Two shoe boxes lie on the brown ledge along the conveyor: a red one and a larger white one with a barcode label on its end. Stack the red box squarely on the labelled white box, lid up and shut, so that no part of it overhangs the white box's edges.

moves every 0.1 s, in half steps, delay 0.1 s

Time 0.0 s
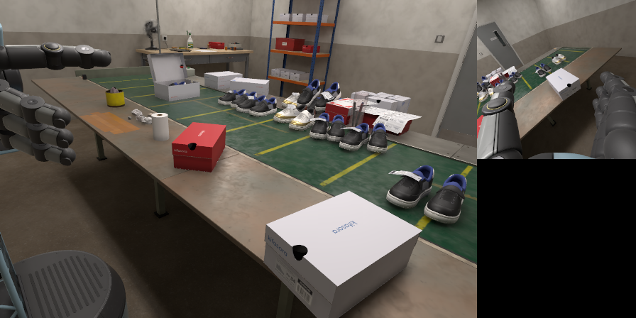C525 R447520347596521517508537408152t500408676i530590678m500590678r470590678e365423415

hold
Rt500498499i500503499m500503499r500503499
Rt500490494i500510495m500510495r500510495
Rt500481487i500520488m500520488r500520488
Rt500476482i500521486m500521486r500521486
Rt500480484i500519486m500519486r500519486
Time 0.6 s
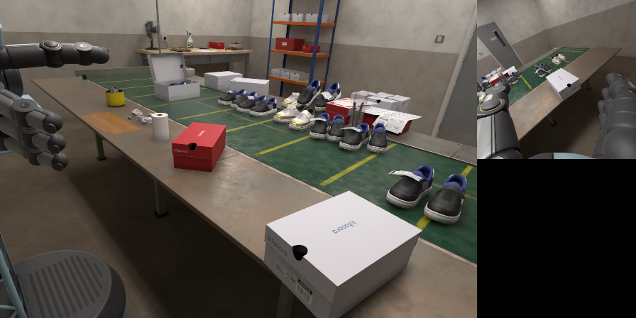C525 R447520347596521517508537408152t500397669i530603671m500603671r470603671e365423415

hold
hold
hold
R501500502t500499500i500499500m500499500r500499500
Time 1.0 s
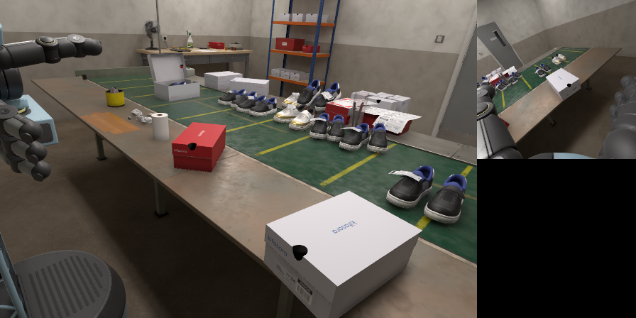C525 R447520347596521517508537408152t500381656i530617661m500617661r470617661e365423415

R501504513498498501500t500504504i500495502m500495502r500495502
R503510527498496501500t500508507i500492505m500492505r500492505
R505518550495492502500t500511509
R509526568493488503500t500506505i500495504m500495504r500495504
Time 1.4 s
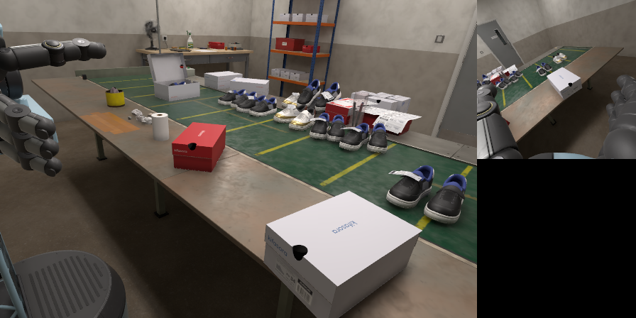C525 R448522352596522519511536407152t500386661i530610665m500610665r470610665e364422416

R510532585490484507500t500505504i500495504m500495504r500495504
R513536595488480508500i500499501m500499501r500499501
R514536603486476508500t500511507i500494503m500494503r500494503
R515538605484472509500t500503502i500498501m500498501r500498501
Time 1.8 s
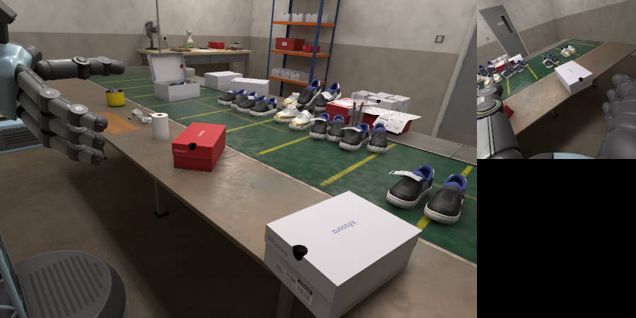C525 R450529371591528529521529407152t500392666i530606668m500606668r470606668e364421421

R515540605483470510500t500505503i500496502m500496502r500496502
R514540608481468511500t500512506i500493504m500493504r500493504
R515538610479466512500t500498499i500502499m500502499r500502499
R516538607479466512500t500503502i500500501m500500501r500500501
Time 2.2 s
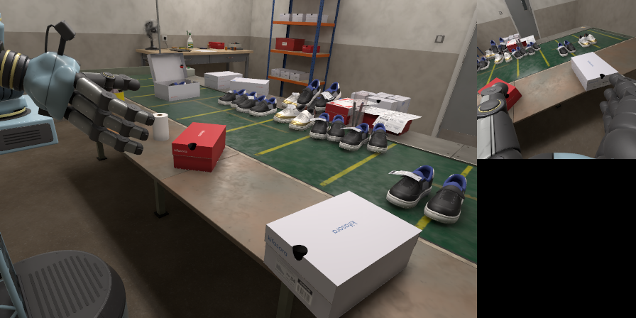C525 R453538393581539544540518410152t500400671i530601671m500601671r470601671e364419427

R516538603479466512500t500493496i500504498m500504498r500504498
R515536601479466512500
R515534601479466512500
R515534601479466512500
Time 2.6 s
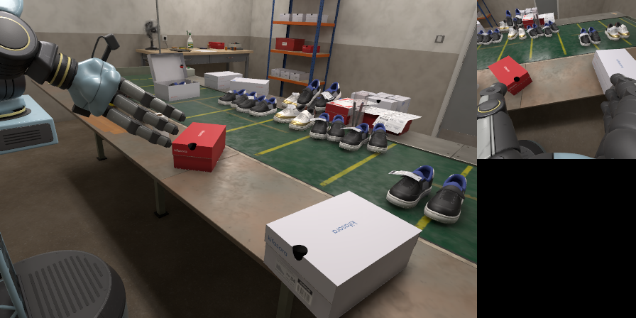C525 R456545415566552554559509420152t500394667i530604669m500604669r470604669e364419433

R516536598479466512500
R516534598479466512500
R515534601479466512500
R516536603479468512500
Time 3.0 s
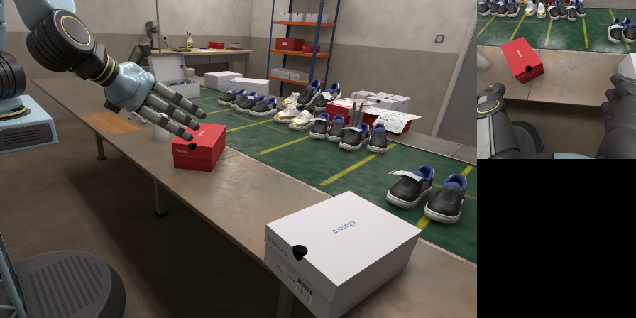C525 R458552432550563559574504433152t500394667i530605669m500605669r470605669e366418437

R515538605479468512500
R516538607479466512500
R517538609479466512500
R517538611479468512500
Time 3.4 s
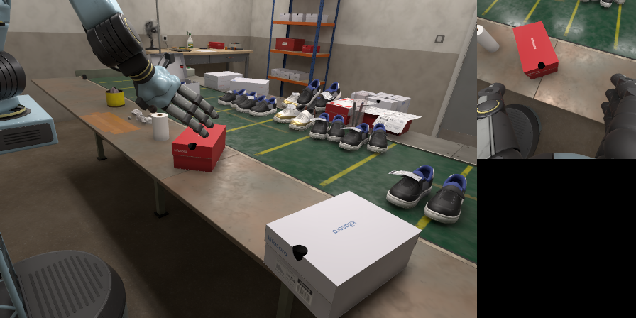C525 R461560454530575559587503452152t500394667i530605669m500605669r470605669e370419443

R517538611480470509500
R516538613482472508500
R516540612484474507500
R516540612485476507500
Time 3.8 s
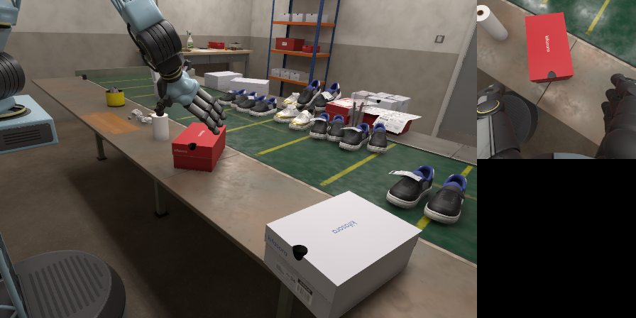C525 R464568476513584552595504471152t500394667i530605669m500605669r470605669e378422452

R516540612487480506500
R515538610489482505500
R513536602493488503500
R511534592
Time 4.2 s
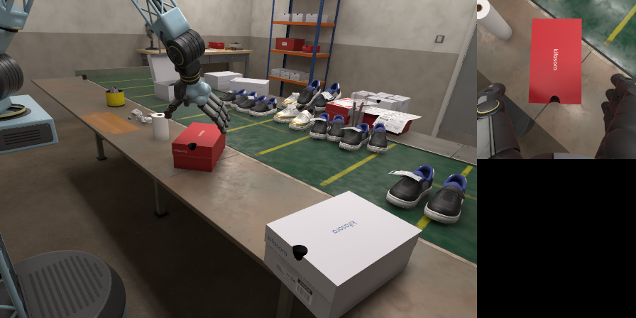C525 R467577501501589545599506485152t500394667i530605669m500605669r470605669e389428465

R508528575
R506522561
R506516541
R504510529
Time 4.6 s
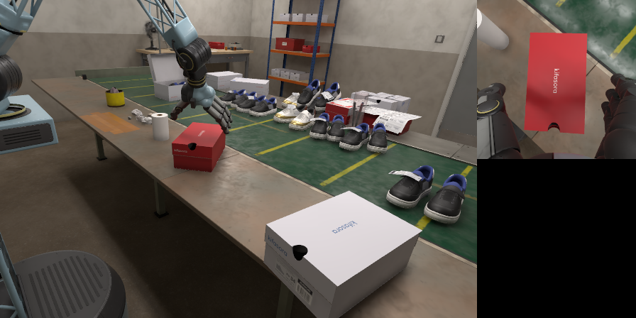C525 R468582513501589545599506485152t500394667i530605669m500605669r470605669e393431470

R503504516
R501502508
hold
hold
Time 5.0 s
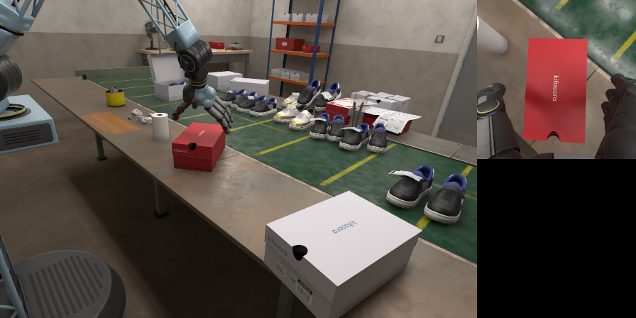C525 R468583517501589545599506485152t500394667i530605669m500605669r470605669e394432471

hold
R498508501t500501501i500497502m500497502r500497502
R498520501t500505504i500494505m500494505r500494505
R498536501t500508506i500491506m500491506r500491506
R498544501t500503502i500499501m500499501r500499501
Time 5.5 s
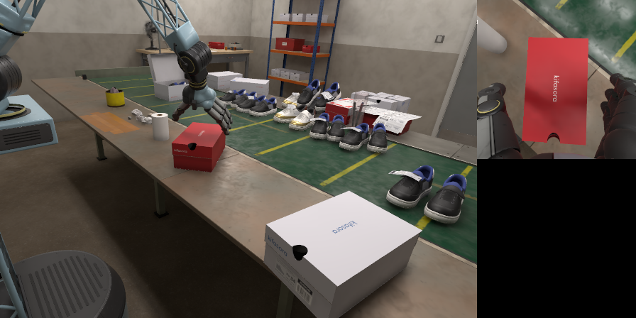C525 R468586517502589545599506485152t500395669i530601672m500601672r470601672e397434472

R499546503t500514507i500492504m500492504r500492504
R499540503t500504502i500497502m500497502r500497502
R500530500t500506503
R500520500t500516506i500491503m500491503r500491503
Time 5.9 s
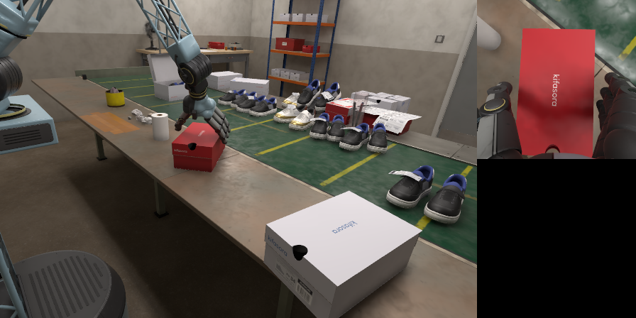C525 R468595517501589545599506485152t500404674i530595675m500595675r470595675e403438472

R500510500t500499500i500499500m500499500r500499500
R498506501t500502501i500496502m500496502r500496502
Rt500491497i500504499m500504499r500504499
Rt500495497i500503499m500503499r500503499
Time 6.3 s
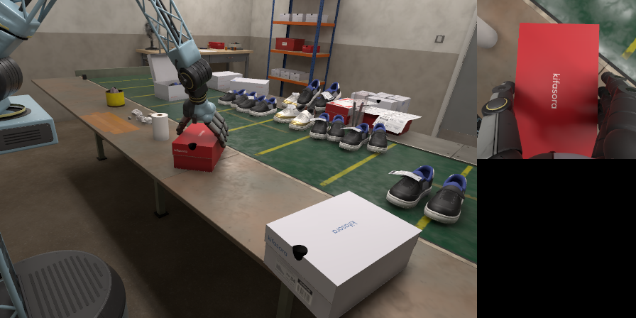C525 R468597517502589545599506485152t500408676i530592677m500592677r470592677e404439472

Rt500496498r500503499
hold
hold
Rt500506502i500496502m500496502r500495502
Rt500510502i500493502m500493502r500492502
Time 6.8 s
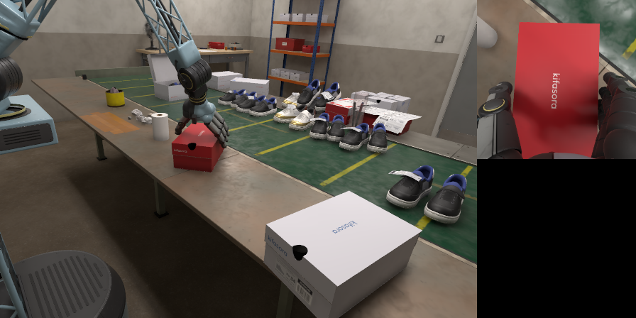C525 R468597517502589545599506485152t500403673i530595676m500595676r470595676e404439472

Rt500512502i500490502m500490502r500489502
Ri500490501m500490501r500502499
Rt500498501i500490500m500490500
Ri500490500m500490500
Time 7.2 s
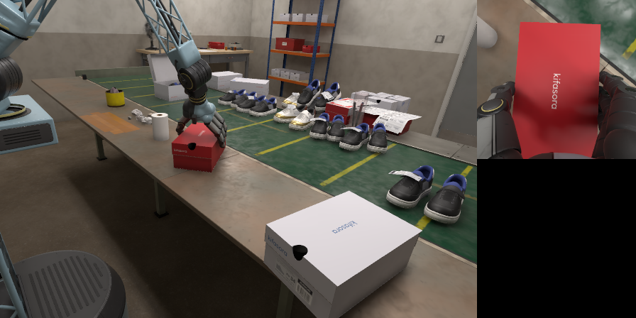C525 R468597517502589545599506485147t500413675i530583678m500583678r470591677e404439472

Rt500504502i500501500m500501500r500492502
R500500500t500513504i500502501m500502501r500488504
Rt500518505i500501502m500501502r500488504
Rt500513504i500495502m500496502r500493502
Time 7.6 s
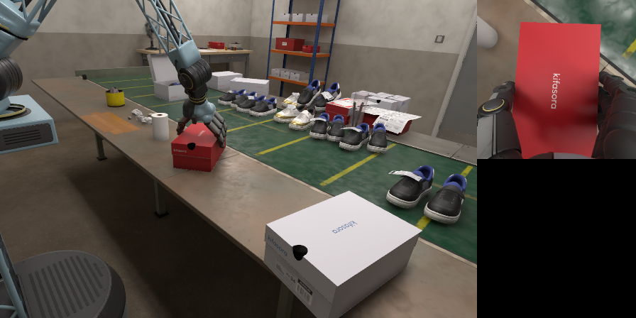C525 R468597517501589545599506485147t500412676i530584678m500583678r470587678e404439472

Rt500511503i500493502m500494502
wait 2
R500492500
R500482500
R500466500
R500456500
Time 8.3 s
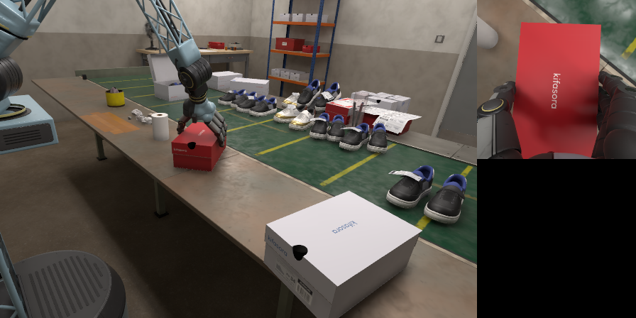C525 R468595517501589545599506485146t500413676i530583679m500582679r470586678e401437472

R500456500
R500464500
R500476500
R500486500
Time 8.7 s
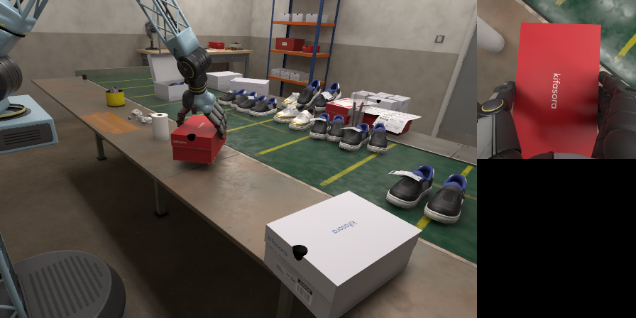C525 R468587517502589545599506485146t500413676i530583679m500582679r470586678e396434471

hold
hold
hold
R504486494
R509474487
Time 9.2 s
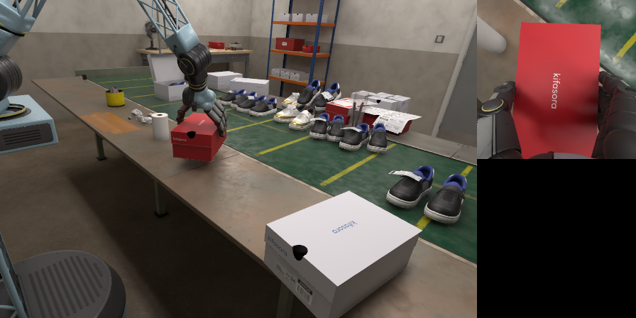C525 R468586517502589545599506485146t500413676i530583679m500582679r470586678e396433471

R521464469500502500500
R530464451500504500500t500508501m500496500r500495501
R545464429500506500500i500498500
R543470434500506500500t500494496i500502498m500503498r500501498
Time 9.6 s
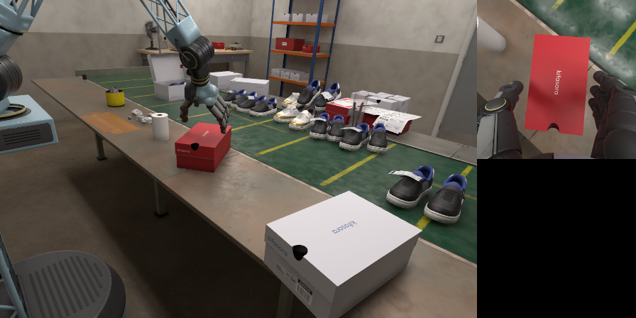C525 R472580511502589545598506484131t500423679i530577680m500577680r470580680e394431469

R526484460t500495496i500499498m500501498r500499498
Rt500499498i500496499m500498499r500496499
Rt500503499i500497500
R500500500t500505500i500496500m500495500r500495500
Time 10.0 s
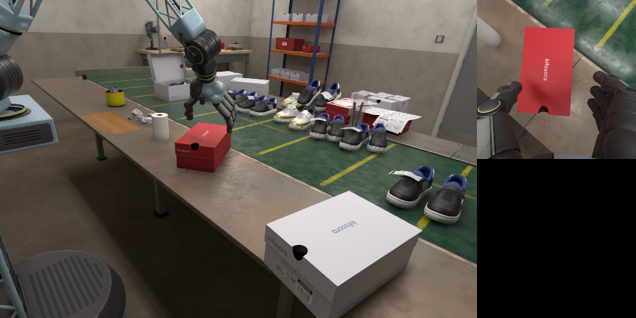C525 R478576503503589545598506481131t500421676i530574678m500576678r470576678e394431466

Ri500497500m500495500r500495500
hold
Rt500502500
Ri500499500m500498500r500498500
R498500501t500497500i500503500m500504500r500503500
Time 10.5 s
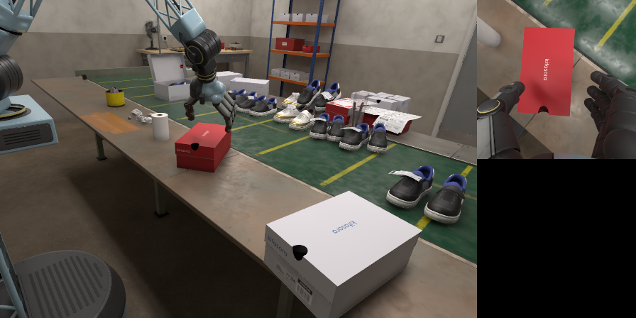C525 R478576502503589545598506481121t500426676i530571678m500571678r470571678e394431466

R495504509t500493500i500507500m500507500r500507500
R493510519t500490500i500510500m500510500r500511500
R489518534500502500500t500489500i500511500m500511500r500511500
R485524544t500490500i500510500m500509500r500511500
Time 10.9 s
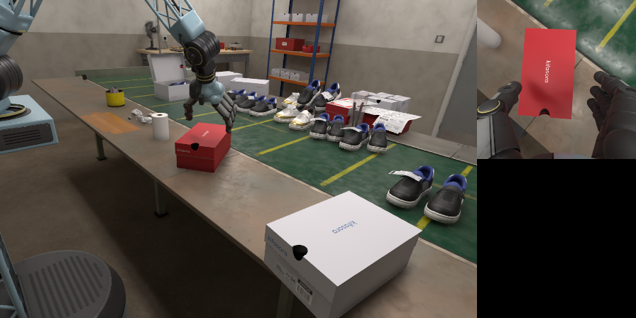C525 R476578506504589545598506480141t500417676i530582678m500581678r470582678e394432467

R482526548500502500500t500492500i500510499m500510499r500510499
R482524543500502500500t500489497i500510497m500511497r500510497
R488518532t500488495i500511495m500512495r500510495
R492512521t500486492i500511493m500512493r500511493
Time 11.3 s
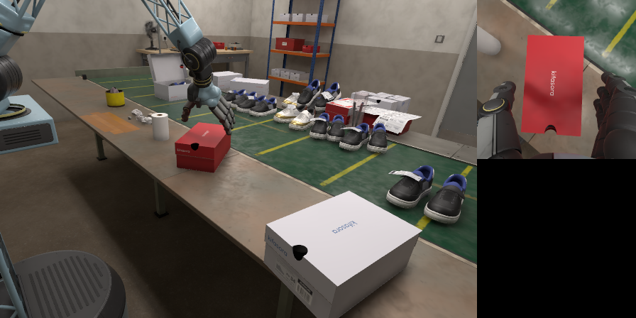C525 R473582514504589545598506479152t500405674i530594676m500595676r470594676e395433471

R495506513t500488492i500510493m500510493r500511493
R497502508
R499500503t500495497r500504498
Ri500502499
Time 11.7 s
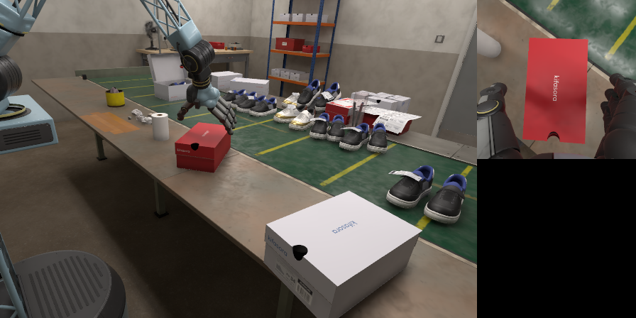C525 R472583516504589545598506479152t500395668i530603670m500604669r470604669e396433471

Rm500501500
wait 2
R500508500t500505503i500497502m500498502r500496503
R500520500t500507504i500494504m500495504r500494504
R498534501t500506504i500491506m500494504r500494504
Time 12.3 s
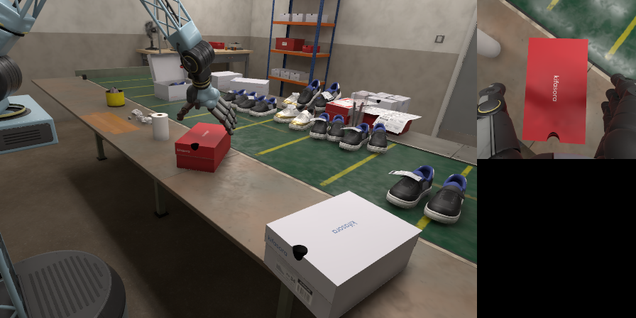C525 R472584516504589545598506479152t500395668i530604670m500604670r470603670e396433471

R498544501i500496503m500493504r500494504
R498546501t500503502i500496503m500493504r500495503
R500540500500502500500t500504503i500497502r500496502
R500530500t500503501i500498501m500499500
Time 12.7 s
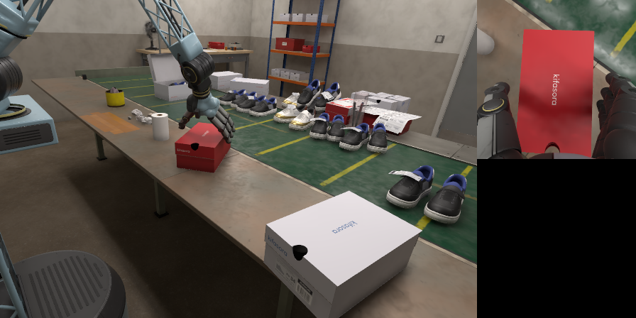C525 R472593516504589545598506479152t500400671i530597674m500596675r470597675e401437471

R498520501t500501501i500498501m500500501
R500512500t500501501m500501500
R500506500t500505502i500497501m500498501r500498501
Rt500502501i500499500m500498500r500500501
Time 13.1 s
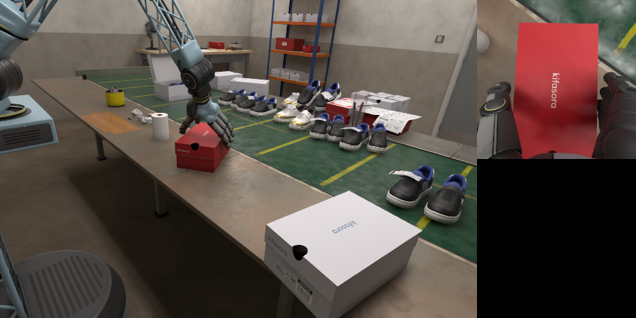C525 R472597516504589545597506479152t500402673i530595676m500596676r470595676e405440471

Rm500499500
Ri500501500
Ri500501500r500499500
hold
Rt500504502i500498501m500498501r500492502
Rt500508502i500495502m500495502r500490501
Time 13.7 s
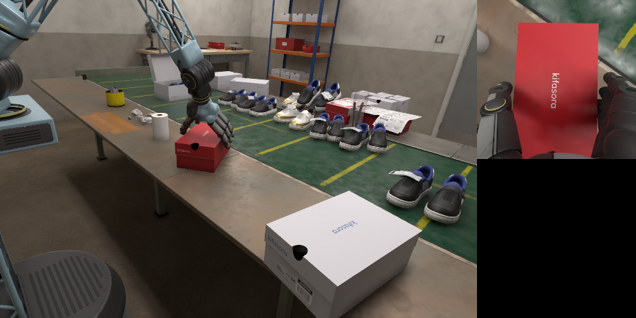C525 R472597516504589545597506478152t500403674i530595676m500594676r470594676e405440471

Rt500511502i500492502m500492502r500489501
Rt500510501i500490502m500491502r500491501
Rt500494498i500490501m500490501r500500501
Rt500491498i500490500m500490500r500501501
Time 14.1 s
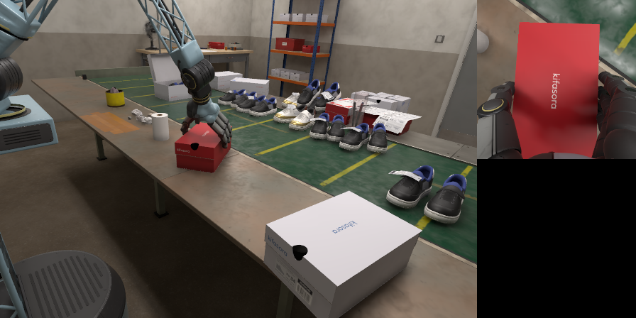C525 R472597517504589545597506478150t500412675i530585678m500585678r470584677e405440471

Ri500490500m500490500
Rt500501501i500499500m500499500r500499500
Rt500512505r500497501
Rt500517506i500501501m500501501r500495501
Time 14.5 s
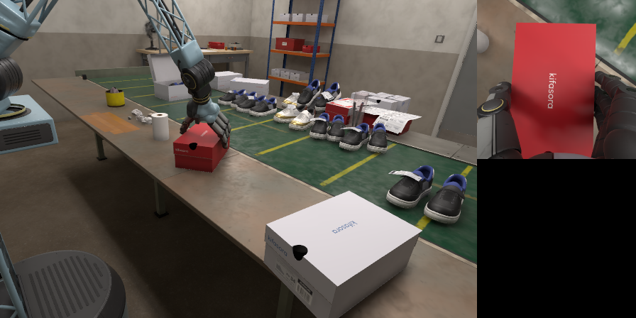C525 R472597516504589545597506478150t500404674i530578678m500577678r470584678e405440471

Rt500516506i500496502m500496502r500494502
Rt500512504i500492502m500493502
Ri500491502m500491502
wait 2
R500492500m500493502
R500482500
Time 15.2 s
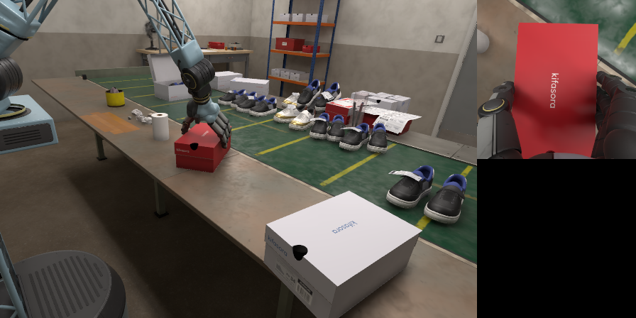C525 R472596516504589545597506478146t500409676i530579679m500579679r470582679e405439471

R500468500
R498458501
R500456500
R500462500
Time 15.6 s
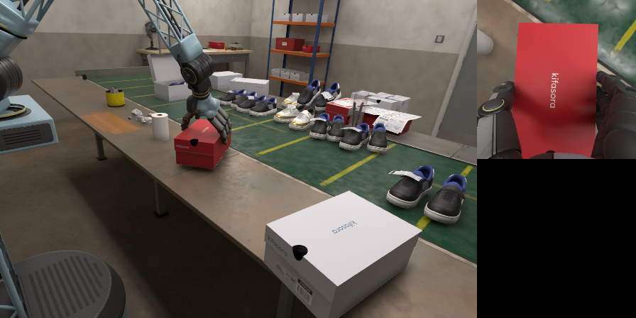C525 R472590517505589545597506478146t500409676i530579679m500579679r470582679e399436471

R500476500
R500486500
hold
hold
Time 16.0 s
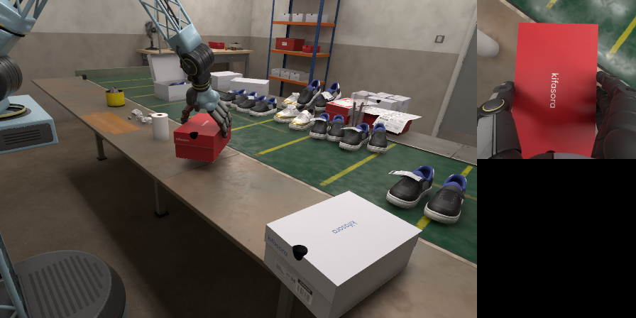C525 R472586516505589545597506478146t500409676i530579679m500579679r470582679e397434471

hold
R504486494
R509474487
R521464469
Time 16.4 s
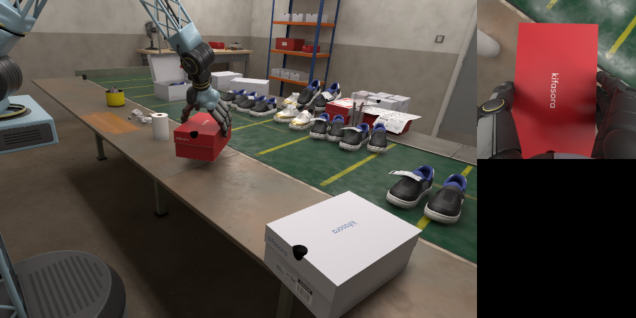C525 R473584516504589545597506478146t500409676i530579679m500579679r470582679e397434471

R530462451500502500500
R543462430500506500500t500510503i500492502r500495501
R550464416500510500500
R557466408500512500500
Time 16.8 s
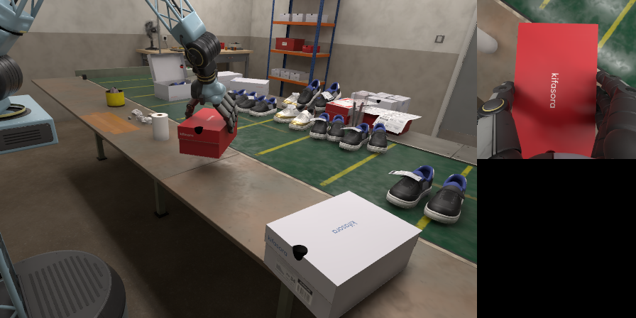C525 R480576505506589545597506476146t500409676i530579679m500579679r470581679e395432468

R560468405500514500500
R560470405501514502500
R561474402500514500500e519510478
R561476402500516500500
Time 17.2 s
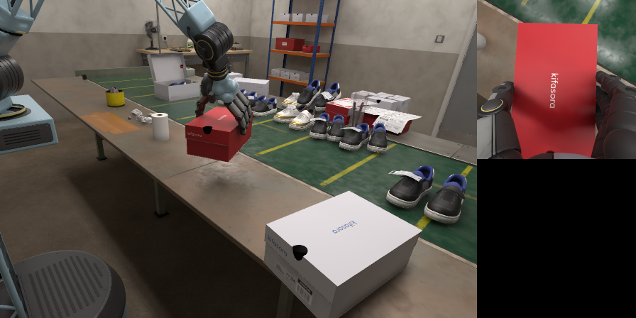C525 R492570486509589545594507467146t500409675i530579679m500579679r470581679e397433462

R561474402500518500500
R560476400500520500500
R561478402499518498500
R561480402499520498500
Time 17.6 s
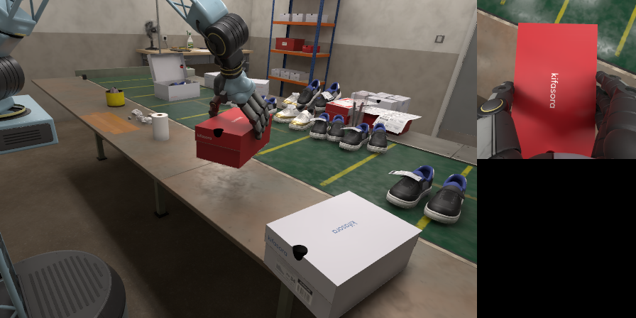C525 R506565463515589543589507454146t500409675i530579679m500579679r470581679e403436455

R559480403499520498500
R561482402500520500500
R561482402500520500500
R562486404499520498500
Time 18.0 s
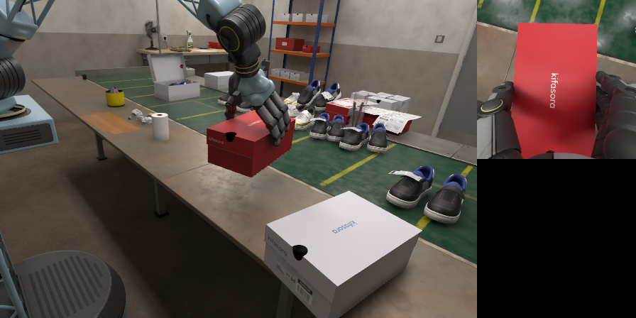C525 R517562446520589541583507444146t500409675i530579679m500579679r470581679e408440451

R561488402499520498500
R562488399499520498500
R563492401500520500500e542542468
R563494401499518498500e542546468
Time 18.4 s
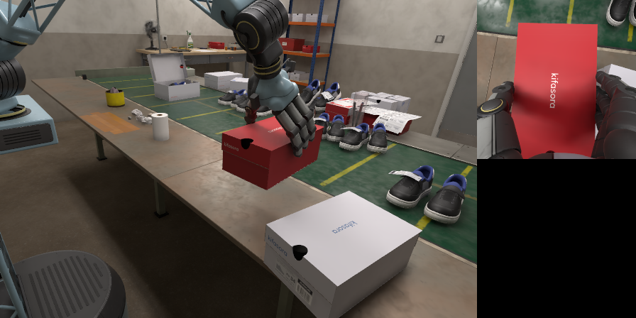C525 R530559426526589537574507433146t500409675i530579679m500579679r470581679e415447444

R561496402499518498500e543552463
R560500400499518498500e541556455
R562502399501516497500e543562450
R564506403501514497500
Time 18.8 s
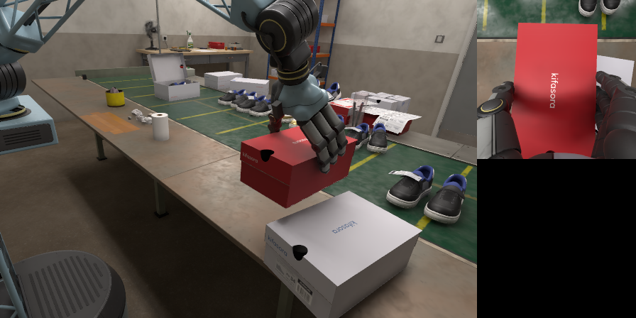C525 R544559403530589534564507424146t500409675i530579679m500579679r470581679e427461433

R562510404499514498500
R556514411499512498500
R550516418499510498500
R542516433
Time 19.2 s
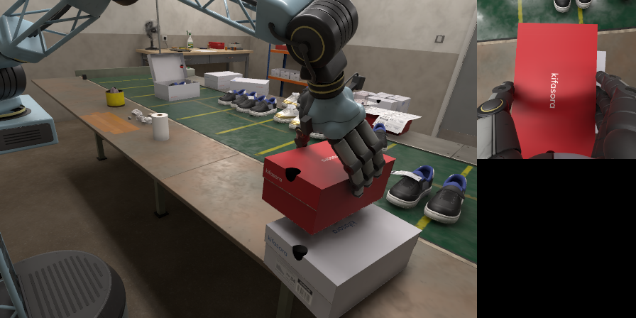C525 R554561387532589531559507419146t500409675i530579679m500579679r470581679e433473424

R535514447499504498500
R525510462
R515506475
R509504485501502497500
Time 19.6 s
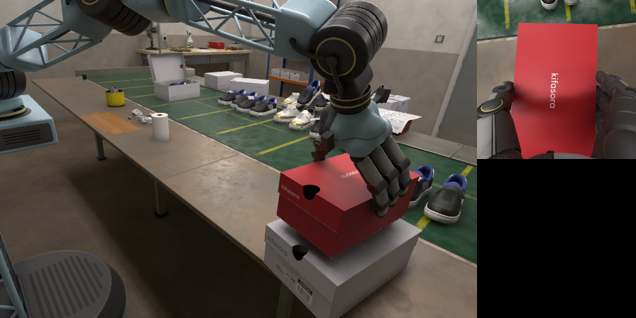C525 R561564376533589530557507418146t500409675i530579679m500579679r470581679e439490413

R506500493
hold
R500500500
hold
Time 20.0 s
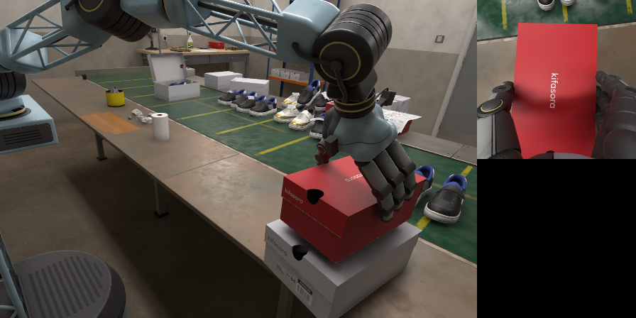C525 R562564375534589530556507418146t500409675i530579679m500579679r470581679e439491412

hold
hold
R500504500
R500510500
R500516500
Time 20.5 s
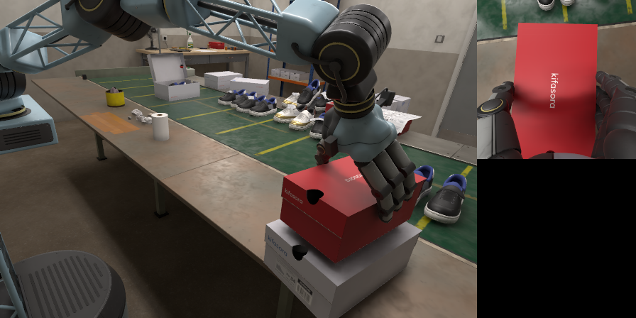C525 R562565375534589530556506418146t500409675i530579679m500579679r470581679e439491412

R500518500500502500500
R500516500
R500512500
R500508500
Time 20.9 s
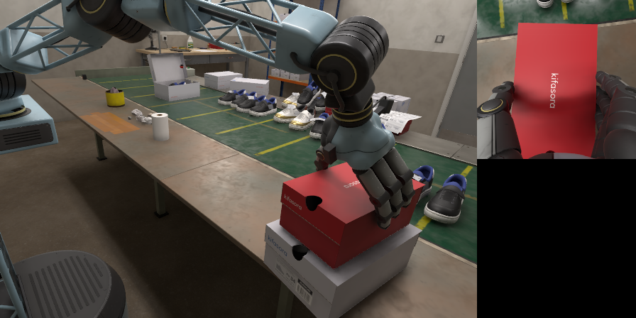C525 R562568375534589530556507417146t500409675i530579679m500579679r470581679e439492412

R500504500t500507502i500494501m500495501r500497501
Rt500502501i500498500m500498500r500499500
Rt500500501i500501500m500501500r500501500
Rt500500501
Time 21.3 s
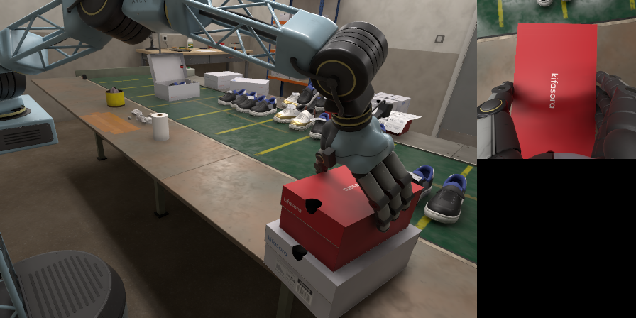C525 R562570375534589530556507417149t500407675i530579679m500579679r470581679e439492412

Rt500500501i500501500m500501500r500501500
Ri500501500m500501500r500501500
R500498500t500498499i500503500m500503500r500503500
Rt500495498i500508500m500508500r500509499
Rt500492495i500513497m500513497r500512497
R497496499t500491495i500514495m500514495r500512495
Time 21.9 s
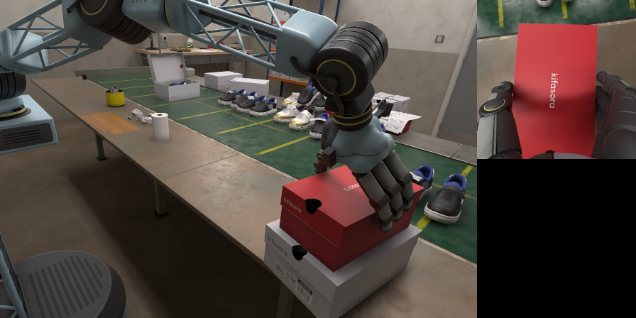C525 R562569375534589530556506417152t500403674i530587678m500586679r470589678e439492412

R497490499t500490493i500513493m500514493r500511493
R497478497i500511494m500511494r500509494
R494464496t500496497
R487450491t500499499
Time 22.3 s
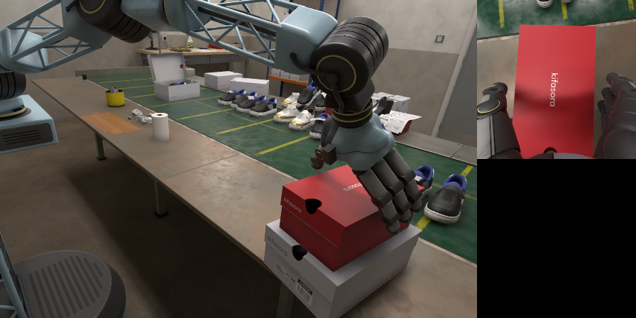C525 R562567374535589530556506417152t500394668i530602671m500601672r470601671e439490412

R479436483
R473428475m500501499
R468430473
R469440475
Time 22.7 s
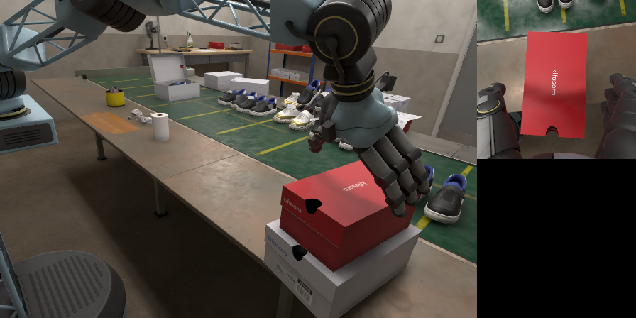C525 R558556371535589530556506417152t500394667i530603670m500603670r470603670e436485411

R473452479
R482464484
R489478490
R493488494
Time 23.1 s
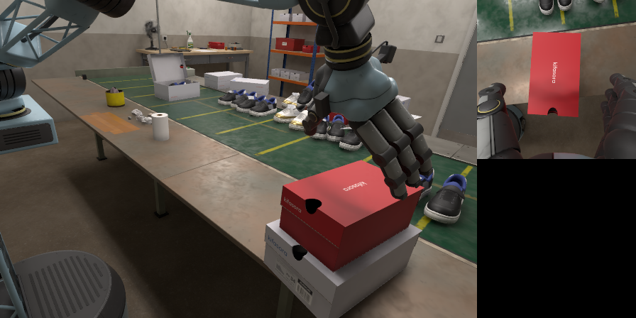C525 R553545366535589530556506417152t500394667i530603670m500604670r470603670e432479409

R497494497
hold
hold
hold
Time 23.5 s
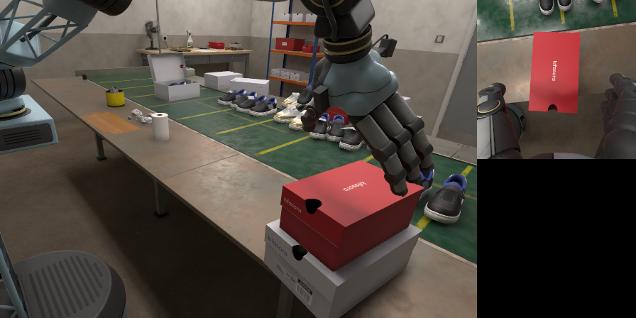C525 R552544366534589530556506417152t500394667i530603670m500604670r470603670e432479409

hold
hold
hold
hold
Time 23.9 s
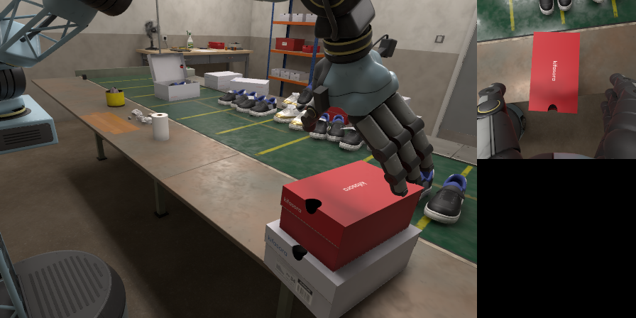C525 R552544366534589530556506417152t500394667i530603670m500604670r470603670e432479409

hold
hold
hold
hold
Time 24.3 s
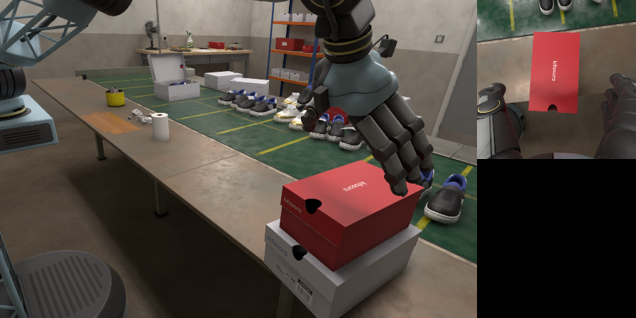C525 R552544366534589530556506417152t500394667i530603670m500604670r470603670e432479409

done
